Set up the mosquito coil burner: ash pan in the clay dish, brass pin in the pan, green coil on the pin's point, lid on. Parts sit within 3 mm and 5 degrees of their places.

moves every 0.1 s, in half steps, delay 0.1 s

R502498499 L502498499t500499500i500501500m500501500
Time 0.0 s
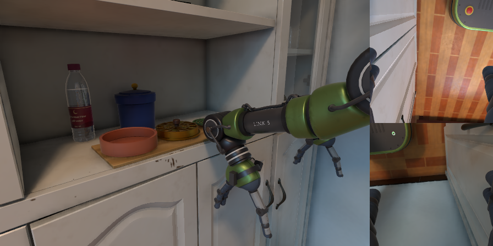C515 R619595439500600500439500579126t500425646i512574647m488574647e657507389 L531595372500600500561500421126t500575645i512426647m488426647e569507322

L506498498504498502500t500491500i500509500m500509500
L512494500508494505500t500488500i500512500m500512500
L523488502514488508500t500489500i500511500m500511500
L534478505519480512500t500489500i500511500m500511500
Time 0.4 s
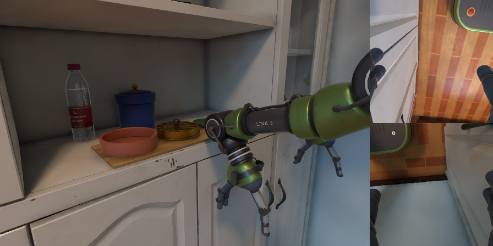C515 R619595439500600500439500579126t500425646i512574647m488574647e657507389 L533594372498600504563504423110t500564646i512437647m488437647e572507319

L541464509525474513500t500489500i500511500m500511500
L549450514525470513500t500489500i500511500m500511500
L549436521526466512500t500489500i500511500m500511500
L547424529527464509500t500489500i500511500m500511500
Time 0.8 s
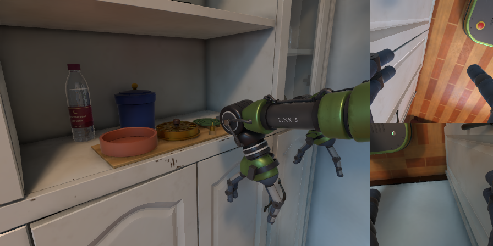C515 R619595439500600500439500579126t500425646i512574647m488574647e657507389 L539588374490598514573517433088t500553646i512448647m488448647e578507311

L543414539526462507500t500489500i500511500m500511500
L539406546525462506500t500489500i500511500m500511500
L536400553524460504500t500489500i500512500m500512500
L531396561524460501500t500488500i500512500m500512500
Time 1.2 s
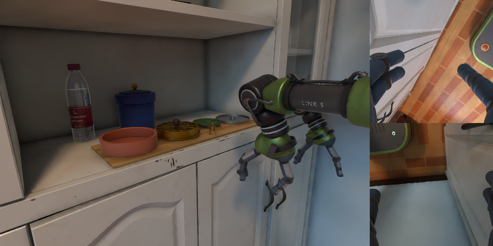C515 R619595439500600500439500579126t500425646i512574647m488574647e657507389 L546574382480595525584529454063t500541646i512460647m488460647e583506301

L525396569523460499500t500488500i500512500m500512500
L519396578523460499500t500487500i500512500m500512500
L512400587522460498500t500494499i500505499m500505499
L506406596522460498500t500484495i500513497m500513497
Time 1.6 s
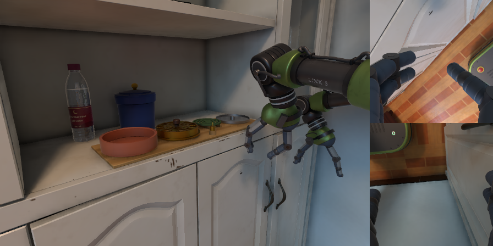C515 R619595439500600500439500579126t500425646i512574647m488574647e657507389 L550554396472590533592535483033t500525646i512475647m488475647e580506301

L502416603521460496500t500496499i500503499m500503499
L496426609521462496500t500488496i500509498m500509498
L491438617521462496500t500503502i500498501m500498501
L486448620521462496500t500505502
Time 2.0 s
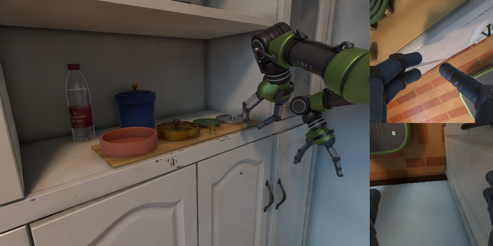C515 R619595439500600500439500579126t500425646i512574647m488574647e657507389 L549541414466587536594533508017t500516643i512482645m488482645e575507312

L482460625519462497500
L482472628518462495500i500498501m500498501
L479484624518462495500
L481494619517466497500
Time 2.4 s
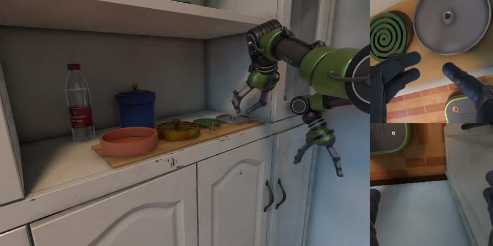C515 R619595439500600500439500579126t500425646i512574647m488574647e657507389 L546536433461584536591530530027t500523645i512478646m488478646e572507325

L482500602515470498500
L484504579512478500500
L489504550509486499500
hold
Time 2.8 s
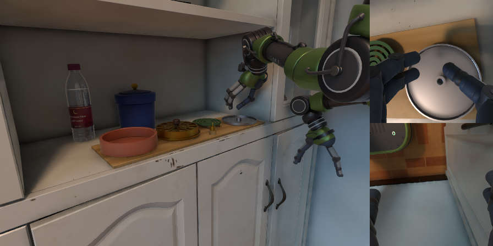C515 R619595439500600500439500579126t500425646i512574647m488574647e657507389 L542536451455582536584525548028t500523645i512478647m488478647e570504340

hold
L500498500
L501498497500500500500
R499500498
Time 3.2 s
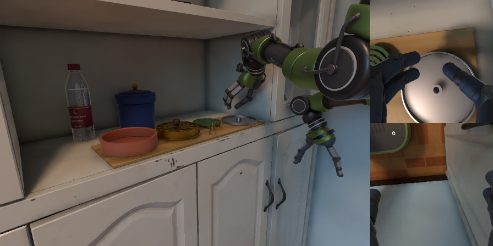C515 R619595439500600500439500579126t500425646i512574647m488574647e657507389 L542536452455582536584524549028t500523645i512478647m488478647e569504340

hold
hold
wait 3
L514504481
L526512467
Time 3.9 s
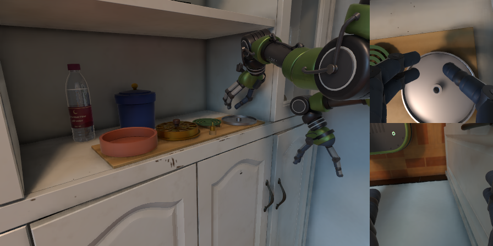C515 R619595439500600500439500579126t500425646i512574647m488574647e657507389 L542536452455582536584525549028t500523645i512478647m488478647e570504340

L529530463
L524542471
L514548481
L506542491
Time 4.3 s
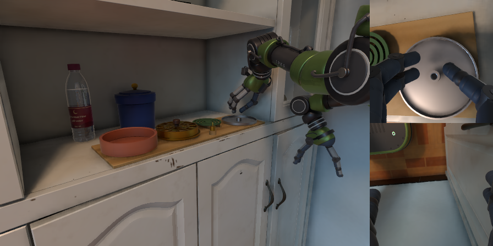C515 R619595439500600500439500579126t500425646i512574647m488574647e657507389 L546541447455582536584525549028t500523645i512478647m488478647e571506335

L502528496
hold
hold
L500506496t500497501i500504500m500504500
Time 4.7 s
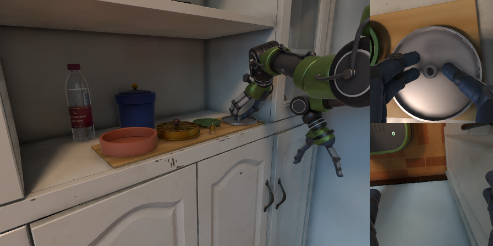C515 R619595439500600500439500579126t500425646i512574647m488574647e657507389 L547546447455582536584524549026t500522645i512478647m488478647e572506333

Lt500496501i500505500m500505500
Li500505500m500505500
Lt500496500i500505500m500505500
Lt500495500i500505500m500505500
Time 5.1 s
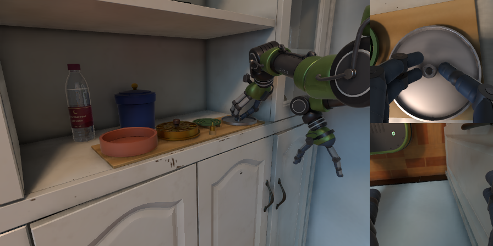C515 R619595439500600500439500579126t500425646i512574647m488574647e657507389 L547546447455582536584524549017t500517645i512483647m488482647e572506333

L498504497i500505500m500501500
Lt500496501i500505500m500499500
Lt500499500i500501500m500503499
Lt500496498i500503498m500507498
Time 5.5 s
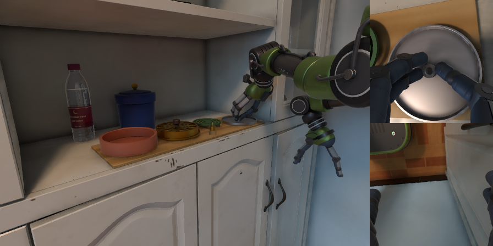C515 R619595439500600500439500579126t500425646i512574647m488574647e657507389 L547546447455582536584524549010t500513646i512488647m488483647e572506333

Lt500493496i500505497m500511496
Lt500492496i500506497m500511496
hold
Lm500511497
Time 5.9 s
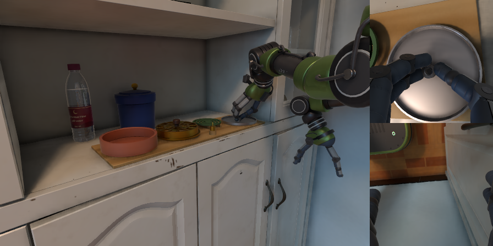C515 R619595439500600500439500579126t500425646i512574647m488574647e657507389 L547546447455582536584524549006t500511644i512493644m488484647e572506333

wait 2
L497486495
L492472491
L477454479t500494498i500499501m500510497
L460444466t500498500i500497502m500508498
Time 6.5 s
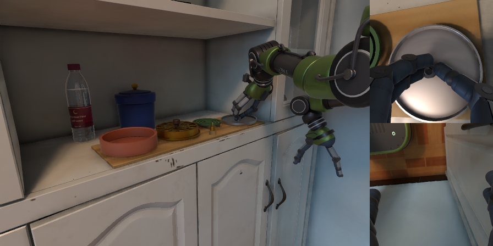C515 R619595439500600500439500579126t500425646i512574647m488574647e657507389 L546544446455582536584525549005t500511644i512494644m488484647e571506333

L438440447t500499500m500507497
L419444433t500498500i500498501m500508497
L407452424t500495499
L402458420t500494497i500501499m500508497
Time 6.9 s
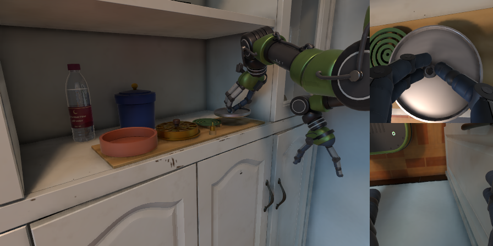C515 R619595439500600500439500579126t500425646i512574647m488574647e657507389 L537536439456582536584524549008t500513645i512491645m488485647e571506329

L400466417t500492497i500502499m500509497
L400472417t500492496i500503498m500510496
L397476416m500511496
L397480416499498503500t500492497i500503499m500512496
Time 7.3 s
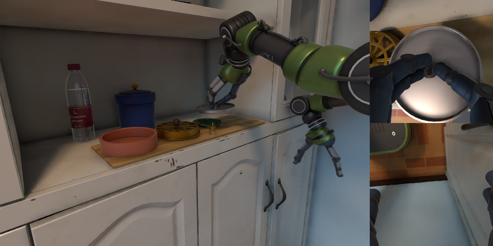C515 R619595439500600500439500579126t500425646i512574647m488574647e657507389 L518529424456582536584524548005t500511644i512493644m488484647e569507324

L397484416
L397488416i500501500
L395494417500498500500
L394498418
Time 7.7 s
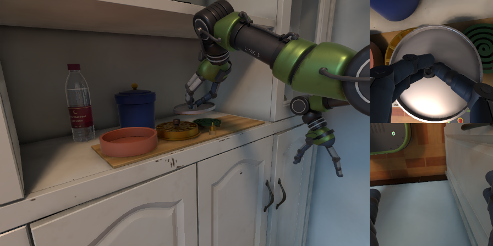C515 R619595439500600500439500579126t500425646i512574647m488574647e657507389 L501527410455582536584525549004t500510644i512495643m488484648e567507323

L393504421
L392508424m500514495
L392518427
L391522429
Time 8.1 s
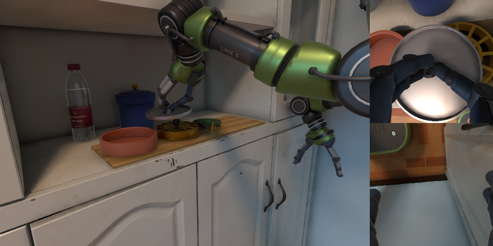C515 R619595439500600500439500579126t500425646i512574647m488574647e657507389 L482528397455582536584524549004t500510644i512495643m488484648e560506324

L397530438
L405532447498500501500
L424530458
L444524467
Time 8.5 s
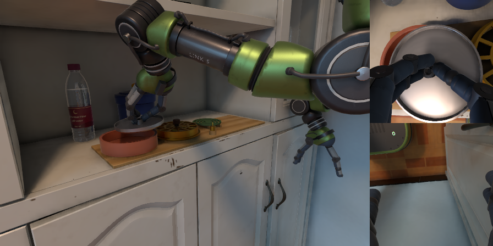C515 R619595439500600500439500579126t500425646i512574647m488574647e657507389 L465533387455582536584524549004t500511644i512495643m488484648e551504325

L468514480
hold
hold
hold
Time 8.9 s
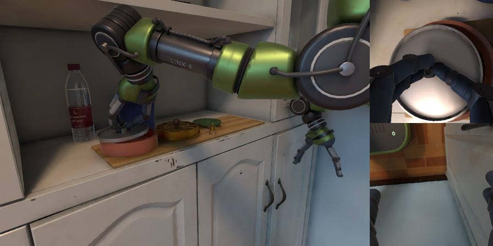C515 R619595439500600500439500579126t500425646i512574647m488574647e657507389 L459536384455582536584524549004t500511644i512495643m488484648e548503325

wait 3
L503498501
hold
hold
L515500512499500503500t500494498m500514494
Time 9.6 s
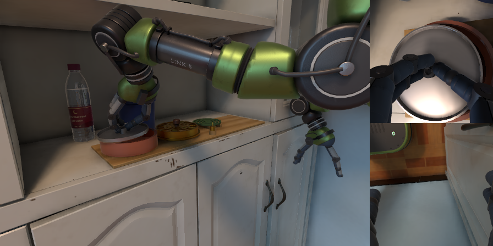C515 R619595439500600500439500579126t500425646i512574647m488574647e657507389 L459536384455582536584525549004t500511644i512495643m488484648e548503325

L521504522498500504500
L520514520
L512524511
L507528503
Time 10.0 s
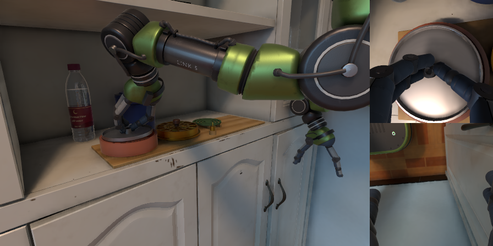C515 R619595439500600500439500579126t500425646i512574647m488574647e657507389 L461538387454582535583526549004t500511645i512495643m488485647e551504326

L504528500
L503526498
L502524499t500495498m500510496
L502516499t500498499m500503499
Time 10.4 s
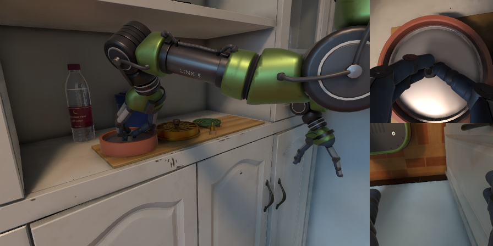C515 R619595439500600500439500579126t500425646i512574647m488574647e657507389 L461543387454582535583526549004t500511645i512495643m488485647e552504325

Lt500501500i500499500m500499500
Lt500502500i500498500m500498500
Lt500503500i500496500m500497500
Lt500505500i500495500m500496499
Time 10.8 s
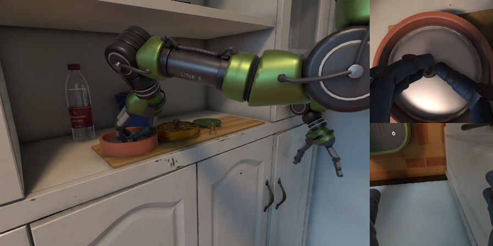C515 R619595439500600500439500579126t500425646i512574647m488574647e657507389 L461544387454581535583527549008t500513645i512494643m488482647e552504325

Lt500508501i500491502m500496500
Lt500509501i500490503m500499500
Lt500509502i500491503
Lt500508502
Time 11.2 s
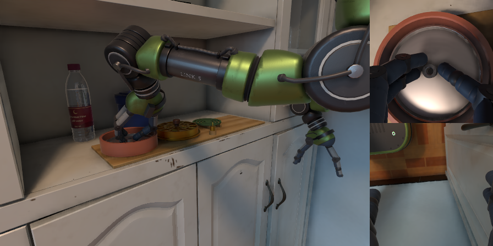C515 R619595439500600500439500579126t500425646i512574647m488574647e657507389 L461544387453581535583527549018t500517644i512485645m488479647e552504325

Lt500508502
Li500498500
Lt500508501
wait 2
Lt500506502
hold
L504496500
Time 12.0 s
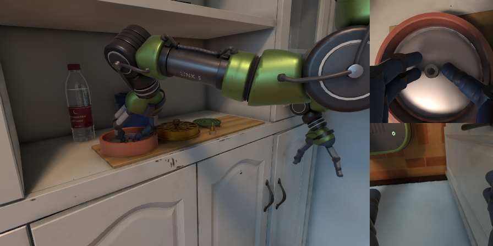C515 R619595439500600500439500579126t500425646i512574647m488574647e657507389 L461544387453581535583526549024t500521645i512481646m488480647e551504325

L504484500t500505502
L511466502t500505502
L523450507501496502500t500501501
L550442516501492502500t500496499
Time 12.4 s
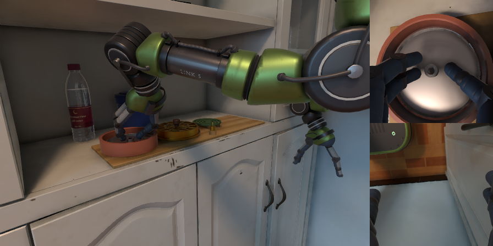C515 R619595439500600500439500579126t500425646i512574647m488574647e657507389 L462542387454582535583526549028t500526647i512481646m488480647e552504325

L581446527501486502500t500495498
L605456538499482503500i500499500
L617470547498478501500
L623484552498478501500
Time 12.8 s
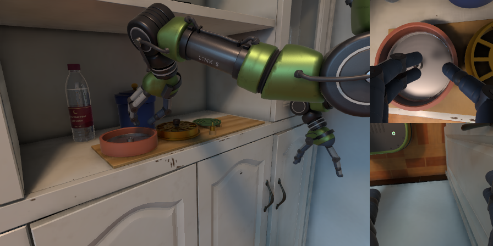C515 R619595439500600500439500579126t500425646i512574647m488574647e657507389 L475532392450581531578527556025t500522645i512480646m488480647e563506323

L622494555497478499500
L624504557497480499500
L622510558497480499500
L620518554498480501500m500499499
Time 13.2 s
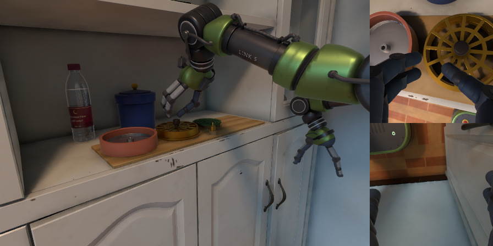C515 R619595439500600500439500579126t500425646i512574647m488574647e657507389 L493531400447581523571529564024t500521645i512480646m488480647e570507320

L614522549498482501500
L598526539498486501500
L578522529498490501500
L551518517
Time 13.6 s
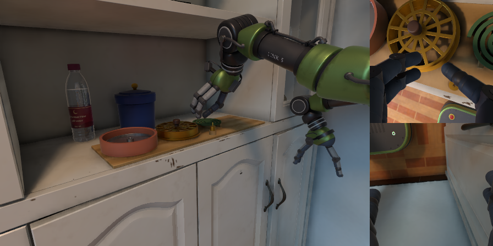C515 R619595439500600500439500579126t500425646i512574647m488574647e657507389 L513535410444581515563531571025t500521645i512480646m488479646e574508316

L529510508500496500500
hold
hold
hold
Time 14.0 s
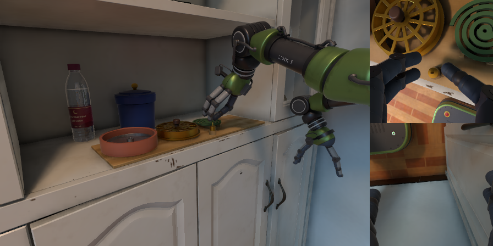C515 R619595439500600500439500579126t500425646i512574647m488574647e657507389 L518537411443581513561531573025t500521645i512480646m488479646e575508315

hold
hold
hold
L498498497
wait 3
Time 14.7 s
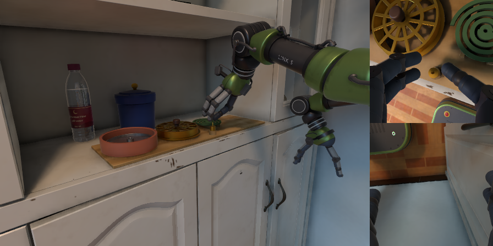C515 R619595439500600500439500579126t500425646i512574647m488574647e657507389 L518537411443581513561531573025t500521645i512480646m488479646e575508315

hold
L503508498
L505516497
L505526497
L503530498
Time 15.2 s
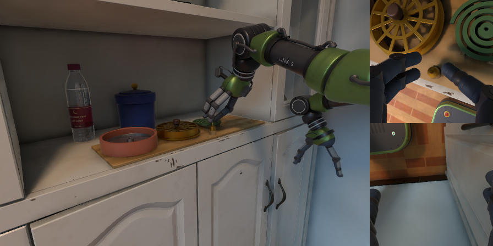C515 R619595439500600500439500579126t500425646i512574647m488574647e657507389 L518539411443581513561531573025t500521645i512480646m488479646e575508315

L501532497
L501528497
L501520497
hold
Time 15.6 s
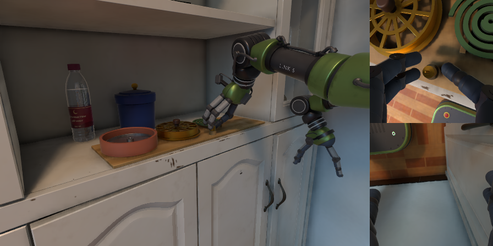C515 R619595439500600500439500579126t500425646i512574647m488574647e657507389 L518544411443581513561531573025t500521645i512480646m488479646e575508314

hold
Lt500497500i500504500m500503500
Lt500496500m500504500
Li500504500
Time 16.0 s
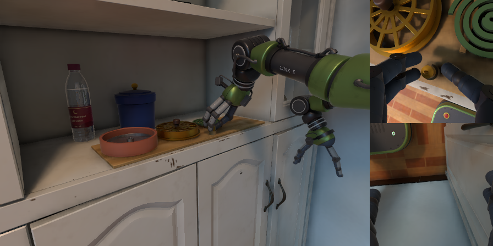C515 R619595439500600500439500579126t500425646i512574647m488574647e657507389 L518545411443581513561531573021t500519645i512482646m488481646e576508313

Lt500496500i500505500m500504500
Lt500496500m500504500
Li500505500m500504500
Lt500496500i500505500m500501500
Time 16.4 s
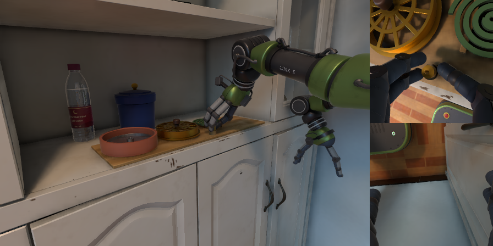C515 R619595439500600500439500579126t500425646i512574647m488574647e657507389 L518545411443581513561531573013t500515645i512486646m488484647e576508313

Lt500496500i500505500m500499500
Li500505500
Lt500501500i500505500
Li500505500
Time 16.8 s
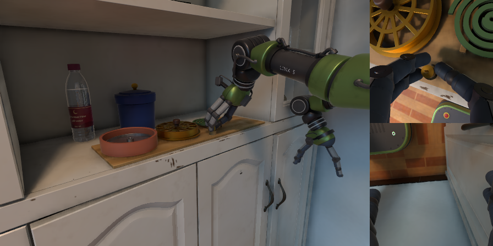C515 R619595439500600500439500579126t500425646i512574647m488574647e657507389 L518545411443581513561531573008t500513645i512492647m488483647e576508313

Lt500499499i500501499m500502499
Lt500494498i500502498m500504498
Lt500491497i500503498m500507498
hold
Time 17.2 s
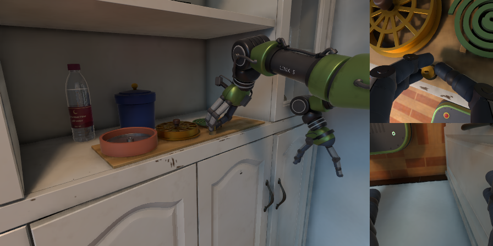C515 R619595439500600500439500579126t500425646i512574647m488574647e657507389 L518545411443581513561531573004t500511644i512495645m488484646e576508313

Lt500495498
hold
Lm500508497
Lt500495498i500501499
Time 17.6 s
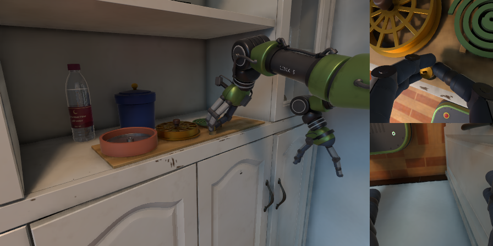C515 R619595439500600500439500579126t500425646i512574647m488574647e657507389 L518545411443581513561531573003t500510644i512497645m488483647e576508313

hold
hold
L502484499
L501470497
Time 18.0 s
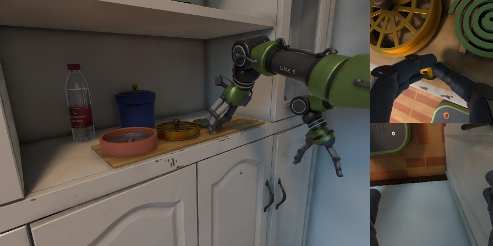C515 R619595439500600500439500579126t500425646i512574647m488574647e657507389 L518545411443581513561531573002t500510644i512498644m488484646e576508313

L489454493
L473446484
L444444472
L417446458
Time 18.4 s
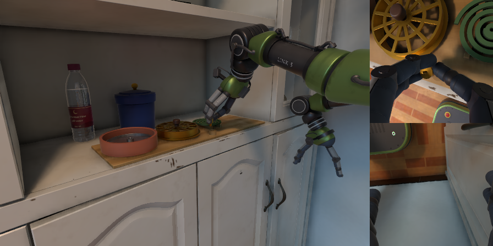C515 R619595439500600500439500579126t500425646i512574647m488574647e657507389 L514537409443581513561531573002t500510644i512498644m488484646e575508315

L394458449
L382470445
L378482442
L376490443
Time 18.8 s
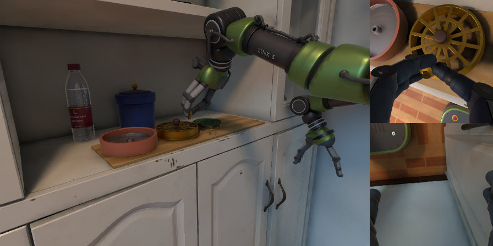C515 R619595439500600500439500579126t500425646i512574647m488574647e657507389 L498531402444581514562531573002t500510644i512498644m488484646e573507318

L376500443
L376510446
L383522453
L392532460
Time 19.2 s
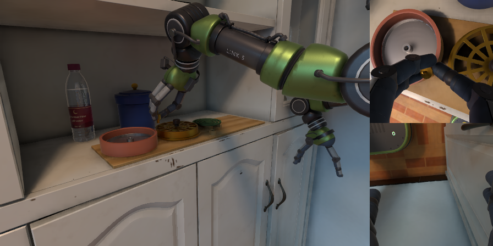C515 R619595439500600500439500579126t500425646i512574647m488574647e657507389 L474532392444581514562531573002t500510644i512498644m488484646e563506324

L412534470
L437528479500500500500
L464516488
hold
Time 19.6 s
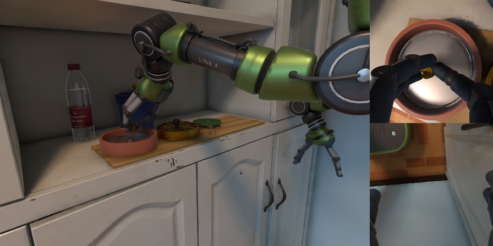C515 R619595439500600500439500579126t500425646i512574647m488574647e657507389 L462538388444582513562531573002t500510644i512498644m488484646e556505326

hold
hold
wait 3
L503498501
hold
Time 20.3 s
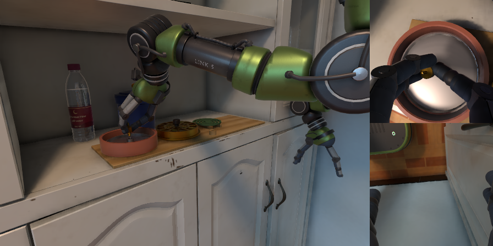C515 R619595439500600500439500579126t500425646i512574647m488574647e657507389 L461538388444582513562531573002t500510644i512498644m488484646e556505326

L504498500
hold
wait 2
L501504502494500499500t500496499m500509497
L501508502490500499500
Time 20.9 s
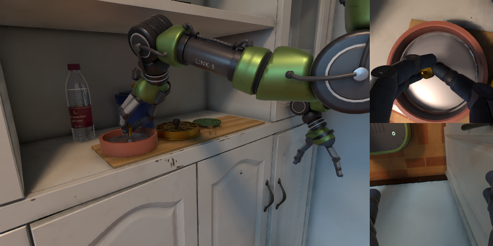C515 R619595439500600500439500579126t500425646i512574647m488574647e657507389 L461538388444582513562531573002t500510644i512498644m488484646e556505326

L499514503
L501518502
L503520501
L502516499
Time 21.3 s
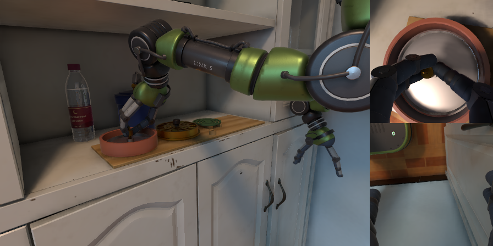C515 R619595439500600500439500579126t500425646i512574647m488574647e657507389 L461541388444582510562534571002t500510645i512498644m488484646e555505327

L503510498
hold
hold
L502500499
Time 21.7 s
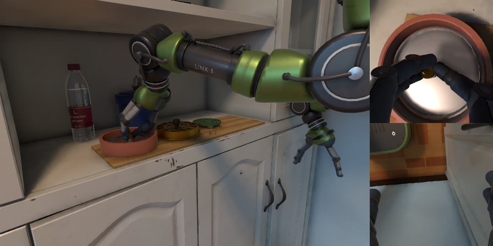C515 R619595439500600500439500579126t500425646i512574647m488574647e657507389 L461542388444582510562534571002t500510645i512498644m488484646e555505327

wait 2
Lt500497499m500504499
Lt500501500m500501500
Lt500502500i500498500m500498500
Lt500503500i500497500m500497500
Lt500504500i500495500m500496500
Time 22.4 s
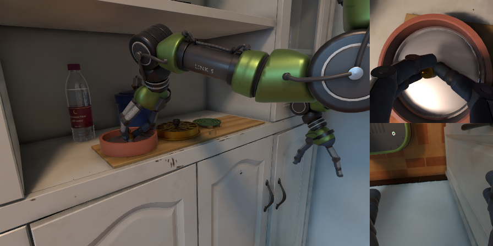C515 R619595439500600500439500579126t500425646i512574647m488574647e657507389 L461543388444582510562534571005t500512645i512497644m488482647e555505327

Lt500507501i500487502m500493500
Lt500507500i500486502m500495500
Lt500506500i500488502m500499500
Lm500503500
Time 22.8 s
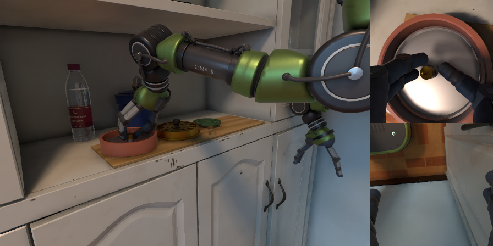C515 R619595439500600500439500579126t500425646i512574647m488574647e657507389 L461543388444582510562534571022t500519645i512484645m488477647e555505327

hold
Li500498501
hold
hold
L502484499
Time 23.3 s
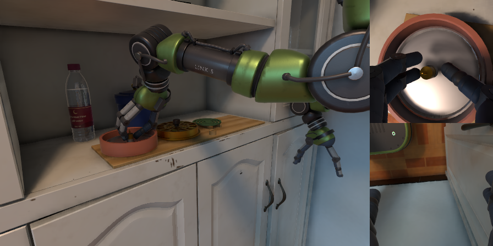C515 R619595439500600500439500579126t500425646i512574647m488574647e657507389 L461543388444582510562534571024t500521645i512480647m488480647e555505327

L504470500
L515454502503496501500
L531448508507492503500t500501500i500499500m500499500
L557448523513486506500
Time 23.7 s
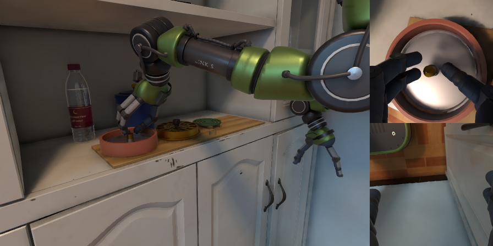C515 R619595439500600500439500579126t500425646i512574647m488574647e657507389 L463537389443582510560533573024t500521645i512480647m488480647e556505327

L581452541519478507500t500505500i500495500m500495500
L596462562521474503500t500509500i500491500m500491500
L604474578520472502500t500504500i500496500m500496500
L603488588518470498500t500510500i500490500m500490500
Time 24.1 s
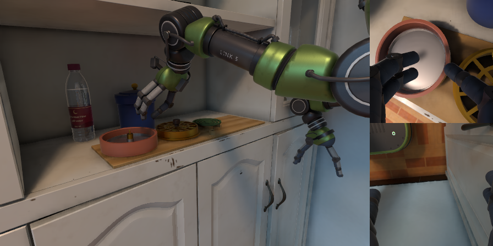C515 R619595439500600500439500579126t500425646i512574647m488574647e657507389 L477530398440579510549526583037t500528645i512474647m488474647e565507324

L601498592515470498500t500504500i500496500m500496500
L599508593514470496500t500512500i500488500m500488500
L598516594514472496500t500503501i500496500m500496500
L598522594514472496500t500510500i500489500m500490500
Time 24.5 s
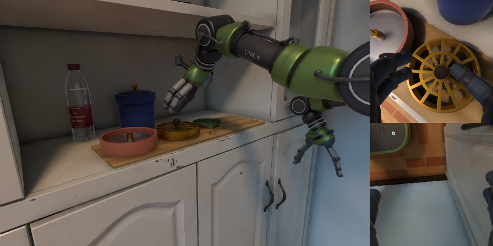C515 R619595439500600500439500579126t500425646i512574647m488574647e657507389 L492530412440580506535520592051t500535645i512467647m488466647e568507324

L597526593513472494500t500503500i500496500m500497500
L592528589513474494500t500511500i500489500m500489500
L585528581513476494500t500503500i500497500m500496500
L569526568511482495500t500510500i500490500m500489500
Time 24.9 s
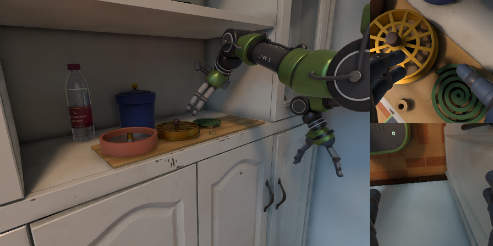C515 R619595439500600500439500579126t500425646i512574647m488574647e657507389 L509536429442581502518511598070t500544646i512457647m488457647e569506332

L553520549510486496500t500516500i500484500m500484500
L532512527t500520500i500480500m500480500
hold
hold
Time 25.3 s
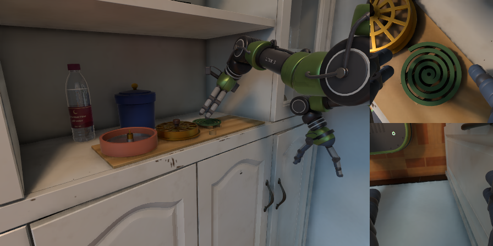C515 R619595439500600500439500579126t500425646i512574647m488574647e657507389 L516538436443582501513508599101t500560646i512441647m488441647e569505335

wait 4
L501500497
L498500497
hold
hold
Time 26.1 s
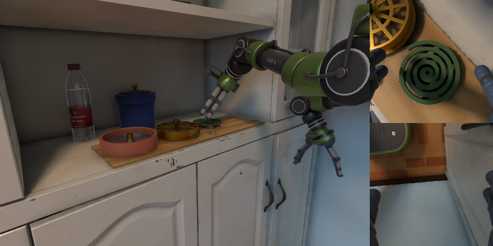C515 R619595439500600500439500579126t500425646i512574647m488574647e657507389 L516539436443582501513507599110t500564646i512437647m488437647e569505335

hold
hold
L502514496t500499500
L504530495t500495501i500503501m500503501
L504540495t500499500i500500499m500500499
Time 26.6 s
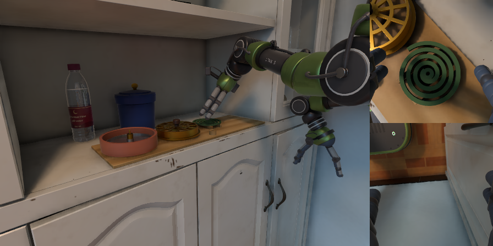C515 R619595439500600500439500579126t500425646i512574647m488574647e657507389 L516540435443582501513507599110t500564646i512437647m488437647e569505335

L502538496t500496501i500503501m500503501
L502526499t500500499i500501499m500501499
Lt500498500i500501500m500501500
Lt500501499
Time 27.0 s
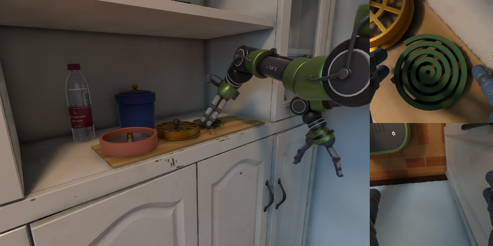C515 R619595439500600500439500579126t500425646i512574647m488574647e657507389 L516546435443582501513507599104t500561646i512439647m488439647e569506334

Lt500497500i500502500m500502500
L501498497
Lt500489500i500511500m500511500
Lt500489500i500511500m500511500
Li500511500m500511500
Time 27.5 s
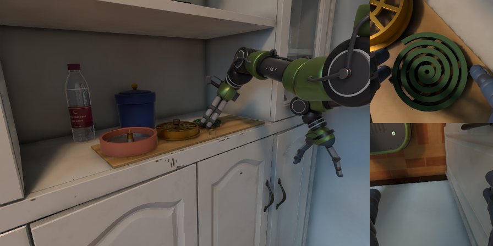C515 R619595439500600500439500579126t500425646i512574647m488574647e657507389 L516546435443582501513507599093t500555646i512445647m488445647e569506334

Lt500501500i500498500m500499500
Lt500499500i500498500m500502500
hold
Lt500494500i500504500m500506500
hold
Lm500507500
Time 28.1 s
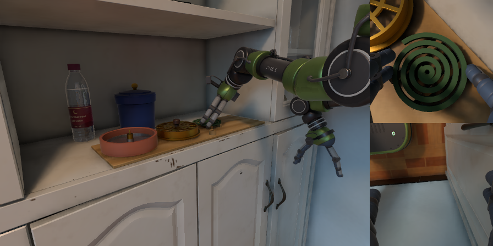C515 R619595439500600500439500579126t500425646i512574647m488574647e657507389 L516546435443582501513507599084t500550646i512451647m488446647e569506334

Lt500495500i500503500m500508500
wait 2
Lt500495500
L501492497
L501478497
L494460490
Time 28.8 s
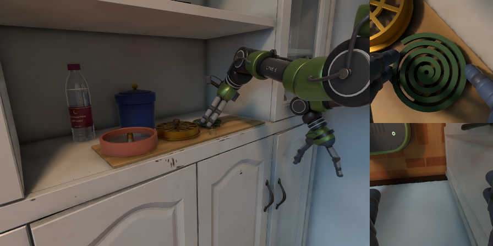C515 R619595439500600500439500579126t500425646i512574647m488574647e657507389 L516545435443582501513507599082t500549645i512453647m488447646e569506334

L482444478
L462438458
L443438437
L425446420
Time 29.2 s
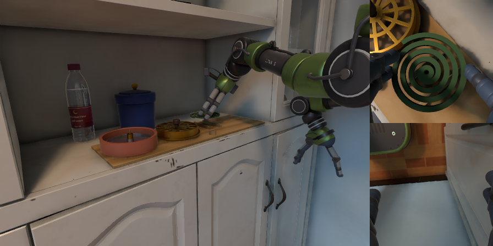C515 R619595439500600500439500579126t500425646i512574647m488574647e657507389 L512537431443582502513507599082t500549645i512453647m488447646e569506332

L414456413
L407468410
L403480410
L400488409
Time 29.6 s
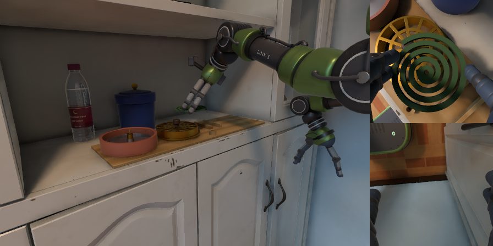C515 R619595439500600500439500579126t500425646i512574647m488574647e657507389 L498530417443582502513507599082t500549645i512453647m488447646e568507326

L398496411
L398502413
L396510414
L399516419
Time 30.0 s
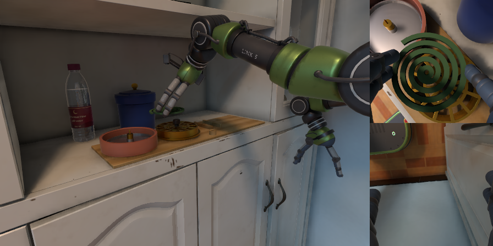C515 R619595439500600500439500579126t500425646i512574647m488574647e657507389 L482529404443582502513507599082t500549645i512453647m488447646e567507324

L407524424
L420526434
L439524449
L459516465
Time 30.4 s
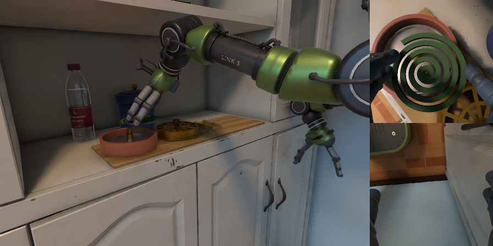C515 R619595439500600500439500579126t500425646i512574647m488574647e657507389 L465534390443582502513507599082t500549645i512453647m488447646e563506324

hold
hold
hold
hold
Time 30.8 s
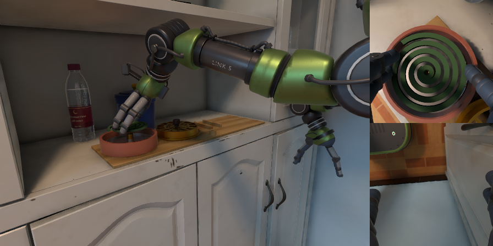C515 R619595439500600500439500579126t500425646i512574647m488574647e657507389 L461535387443582501513507599082t500549645i512453647m488447646e562506324

hold
hold
hold
L504498500
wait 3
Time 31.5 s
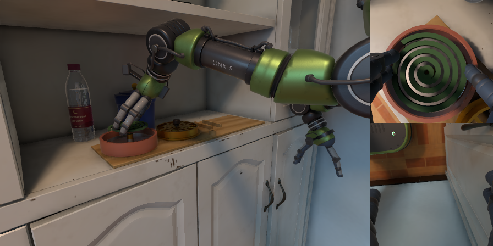C515 R619595439500600500439500579126t500425646i512574647m488574647e657507389 L461535387443582501513507599082t500549645i512453647m488447646e562506324

hold
L498502501
L498506504
L499512503
L501516502
L502518499
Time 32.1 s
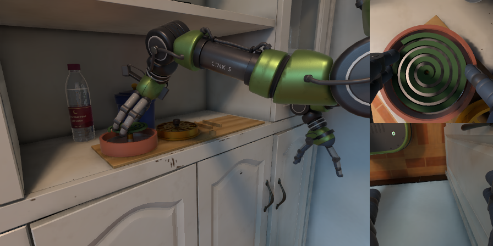C515 R619595439500600500439500579126t500425646i512574647m488574647e657507389 L461536388443582501513507599082t500549645i512453647m488447646e562506324

L502516499
L502510499
hold
hold
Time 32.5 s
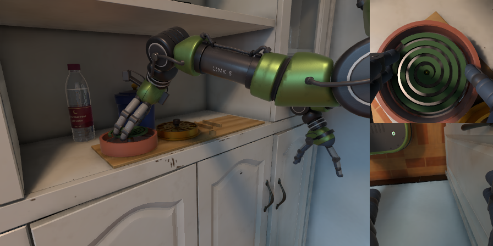C515 R619595439500600500439500579126t500425646i512574647m488574647e657507389 L460539388443582501513507599082t500549645i512453647m488447646e562506324

hold
L502500496t500496500m500506501
Lt500499500m500502500
L501498494t500501500i500499500m500499500
Lt500502500i500497500m500498500
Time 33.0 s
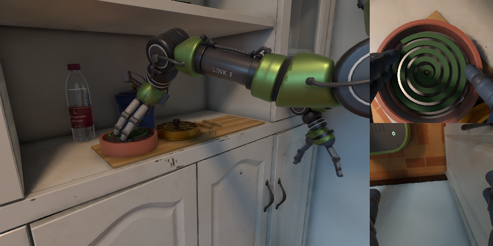C515 R619595439500600500439500579126t500425646i512574647m488574647e657507389 L461540388443582501513507599083t500550645i512453647m488446646e562506323

Lt500504500i500496500m500497500
L501498497t500505500i500495500m500496500
Lt500505500i500494500m500498500
Lm500501500
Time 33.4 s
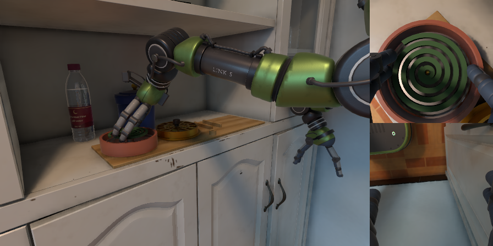C515 R619595439500600500439500579126t500425646i512574647m488574647e657507389 L460540387443582501513507599092t500554645i512448647m488442646e562506323

hold
Lt500502500m500502500
hold
Lt500502500
L503492501
L503478501
L509462506499500503500t500492500i500507500m500509501
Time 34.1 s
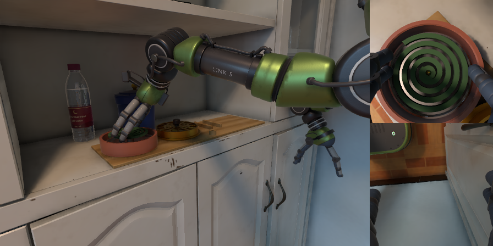C515 R619595439500600500439500579126t500425646i512574647m488574647e657507389 L460539387443582501513507599094t500556646i512446647m488444646e562506323

L520452513498502504500t500489500i500511500m500513501
L539452532494504509500t500489500m500512500
L564462552490508514500t500489500i500511500m500511500
L581474572486510516500t500489500i500511500m500511500
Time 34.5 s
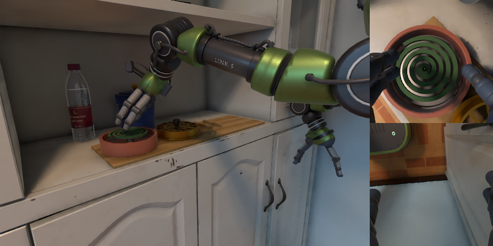C515 R619595439500600500439500579126t500425646i512574647m488574647e657507389 L464532391440580501514510599073t500546646i512455647m488456647e564507324

L594488585485512517500t500488500i500511500m500512500
L596502588482512516500t500488500i500512500m500512500
L597514583481514515500t500488500i500512500m500512500
L585520567483512511500t500497499i500503499m500502499
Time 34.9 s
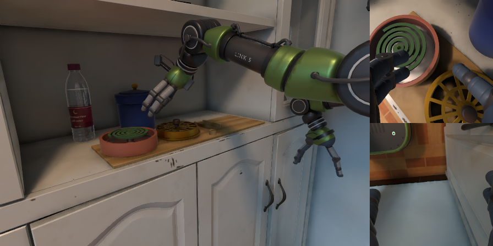C515 R619595439500600500439500579126t500425646i512574647m488574647e657507389 L479530405433574497519521596047t500532646i512468647m488468647e567507325

L570522548486510509500t500494499i500506499m500505499
L547516529492506505500t500499500i500502500m500501500
L527510513t500495499i500504499m500504499
Lt500498500i500503500m500502500
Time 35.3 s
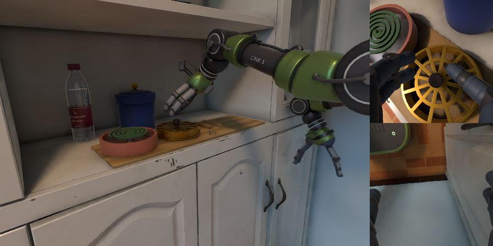C515 R619595439500600500439500579126t500425646i512574647m488574647e657507389 L490534413429570495522529593036t500527645i512474647m488473646e568507326

Lt500498500
L501500497t500496499i500504499m500503499
Lt500499500i500501500m500500501
Lt500496500i500503500m500503500
Lt500502501i500499501m500500501
hold
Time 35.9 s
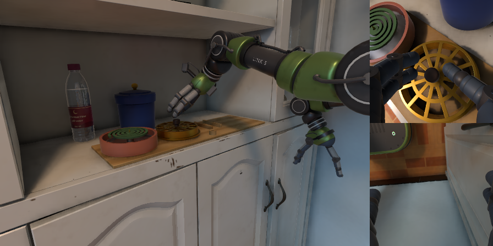C515 R619595439500600500439500579126t500425646i512574647m488574647e657507389 L491534413429570495523529593030t500524645i512477647m488476647e569507326

L499498498
hold
hold
L501500497
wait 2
L502506496
L502516496
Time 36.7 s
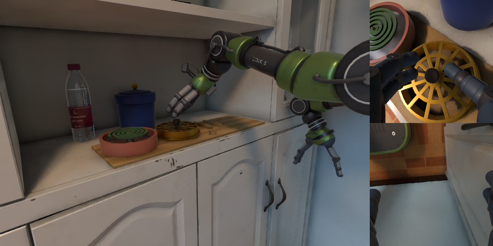C515 R619595439500600500439500579126t500425646i512574647m488574647e657507389 L490534413429570495523529593031t500525645i512477647m488476647e569507326

L502526496
L502532496
L501524497
hold
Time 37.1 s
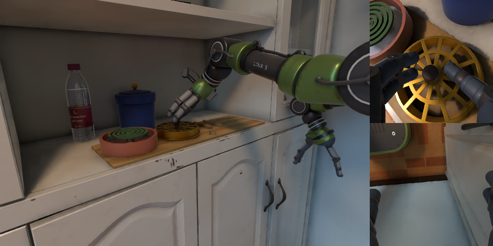C515 R619595439500600500439500579126t500425646i512574647m488574647e657507389 L491539413429570495523529593031t500525645i512477647m488476647e569507325

hold
Lt500496500i500504500m500504500
Lt500489500i500511500m500512500
Lt500497499i500503499m500503499
Lt500493498i500506498m500506498
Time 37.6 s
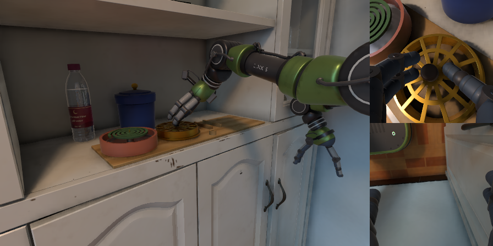C515 R619595439500600500439500579126t500425646i512574647m488574647e657507389 L491539413429570495523529593025t500521645i512480647m488479647e569507325

L502498499t500491496i500508497m500508497
Lt500491497i500507498m500508498
hold
Li500503500m500508498
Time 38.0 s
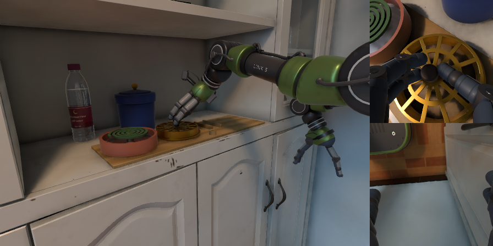C515 R619595439500600500439500579126t500425646i512574647m488574647e657507389 L490540413429570495523529593013t500515644i512488644m488483646e569507325

Lt500494498
Lm500509497
Lt500493498i500502499m500510497
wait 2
L502482499
L503466498
L506442494500502500500
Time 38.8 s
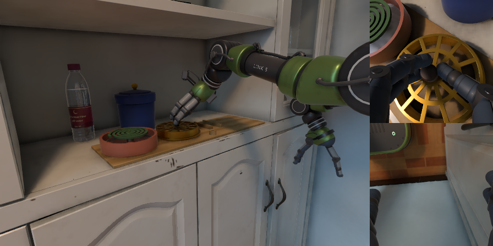C515 R619595439500600500439500579126t500425646i512574647m488574647e657507389 L491539413429570495523529593010t500514644i512492644m488483646e569507325

L508428486500504500500
L497424469500504500500
L482430452498504501500
L455444434
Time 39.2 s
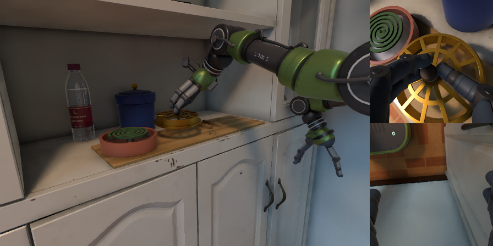C515 R619595439500600500439500579126t500425646i512574647m488574647e657507389 L491529411429570496524529592010t500514644i512492644m488483646e569507325

L431458418
L411474412
L402488416
L398506429501496502500
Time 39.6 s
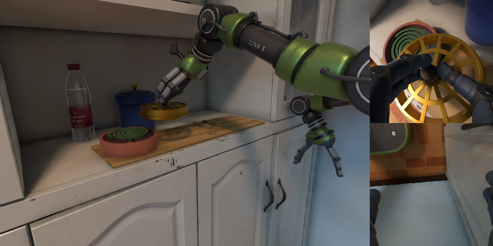C515 R619595439500600500439500579126t500425646i512574647m488574647e657507389 L481521399429570497525530592010t500514644i512492644m488483646e569507323

L404522442500496500500
L422532459500496500500m500511496
L443530474500496500500
L469520484
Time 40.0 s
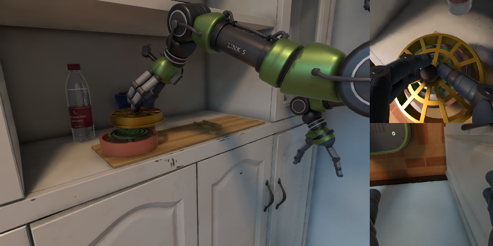C515 R619595439500600500439500579126t500425646i512574647m488574647e657507389 L465524389429570496524530592010t500514644i512492644m488483646e564507324

hold
L498500497
hold
hold
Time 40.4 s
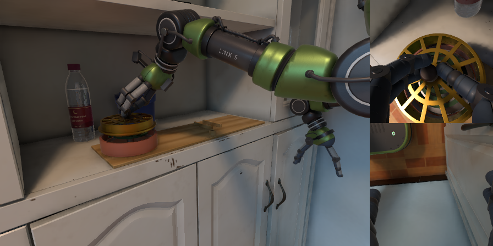C515 R619595439500600500439500579126t500425646i512574647m488574647e657507389 L460527387429570495523530593010t500514644i512492644m488483646e563506324

hold
hold
L503498501
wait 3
L504508500
L503518501
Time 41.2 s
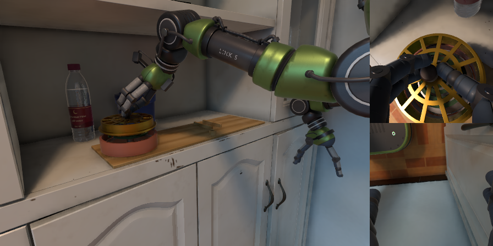C515 R619595439500600500439500579126t500425646i512574647m488574647e657507389 L460527387429570495523530593010t500514644i512492644m488483646e563506324

L502522499
L502520499
L502516499
L503514498t500496499m500509497
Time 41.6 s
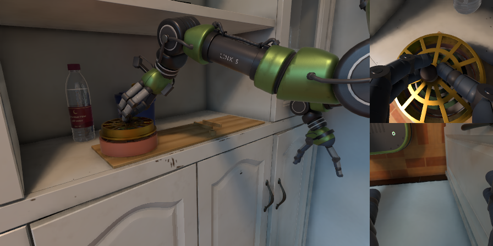C515 R619595439500600500439500579126t500425646i512574647m488574647e657507389 L460530387429570495523530593010t500514644i512492644m488483646e564507324

Lt500499500m500503499
Lt500501500i500499500m500499500
L502500499t500502500i500498500m500498500
Lt500503499i500496500m500496500
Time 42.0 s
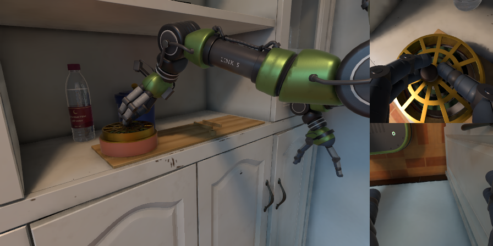C515 R619595439500600500439500579126t500425646i512574647m488574647e657507389 L461532387429570495523530593013t500516644i512491644m488481647e564507323

Lt500504500i500495501m500496500
Lt500503500i500496500
Lt500503501i500493502m500499500
Lt500503501i500492502
Lt500503501i500493502
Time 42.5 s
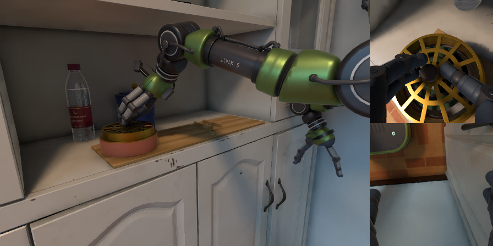C515 R619595439500600500439500579126t500425646i512574647m488574647e657507389 L460532387429570495523530593021t500520645i512485645m488478647e564507323

hold
Lt500502501i500497501
Lt500502501
hold
Lt500503500
L502492499
L502478499
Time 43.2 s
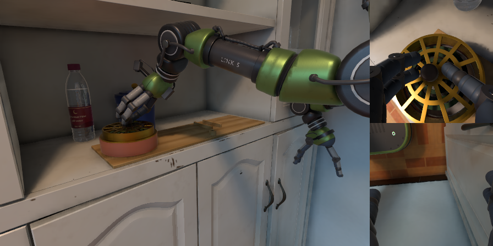C515 R619595439500600500439500579126t500425646i512574647m488574647e657507389 L461532387429570495523530593027t500522645i512479647m488478647e564507323

L509460492
L520444480t500499500
L537436458t500501500i500497500m500498500
L555434434501500502500
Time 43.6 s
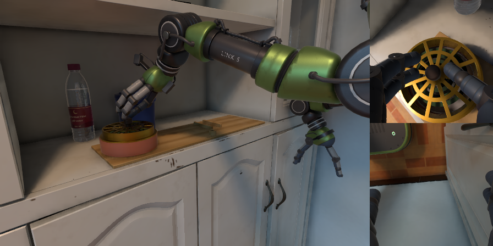C515 R619595439500600500439500579126t500425646i512574647m488574647e657507389 L462525386429570495523530593029t500524645i512479647m488478647e565507322

L569440414t500507500i500492500m500493500
L577444404500500500500t500506500
L575448402t500507500i500493500m500493500
L570448408t500507500i500493500m500492500
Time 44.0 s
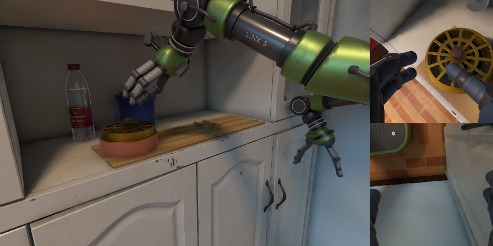C515 R619595439500600500439500579126t500425646i512574647m488574647e657507389 L473515372429570496523529593041t500530645i512472647m488472647e576508314

L559454422t500507500i500493500m500493500
L546462438t500507500i500493500m500493500
L533474458497498499500m500495500
L518484477
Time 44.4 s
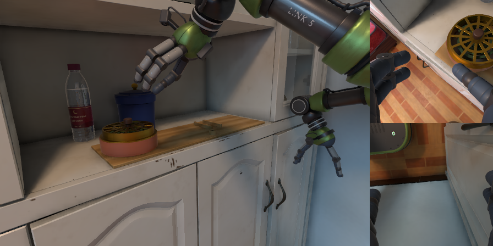C515 R619595439500600500439500579126t500425646i512574647m488574647e657507389 L483508359429570496523529593056t500537645i512464647m488464647e585507310

hold
Li500499500
hold
hold
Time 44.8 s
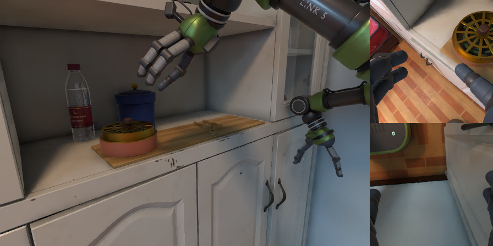C515 R619595439500600500439500579126t500425646i512574647m488574647e657507390 L484507357429570495523530593059t500539645i512463647m488462647e585507310

hold
hold
hold
hold
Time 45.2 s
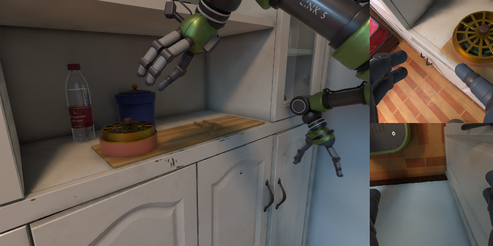C515 R619595439500600500439500579126t500425646i512574647m488574647e657507389 L484507357429570495523530593059t500539645i512462647m488462647e585507310

hold
hold
hold
hold
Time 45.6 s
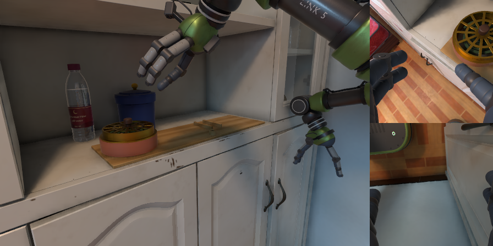C515 R619595439500600500439500579126t500425646i512574647m488574647e657507389 L484507357429570494523530593059t500539645i512462647m488462647e585507310

done
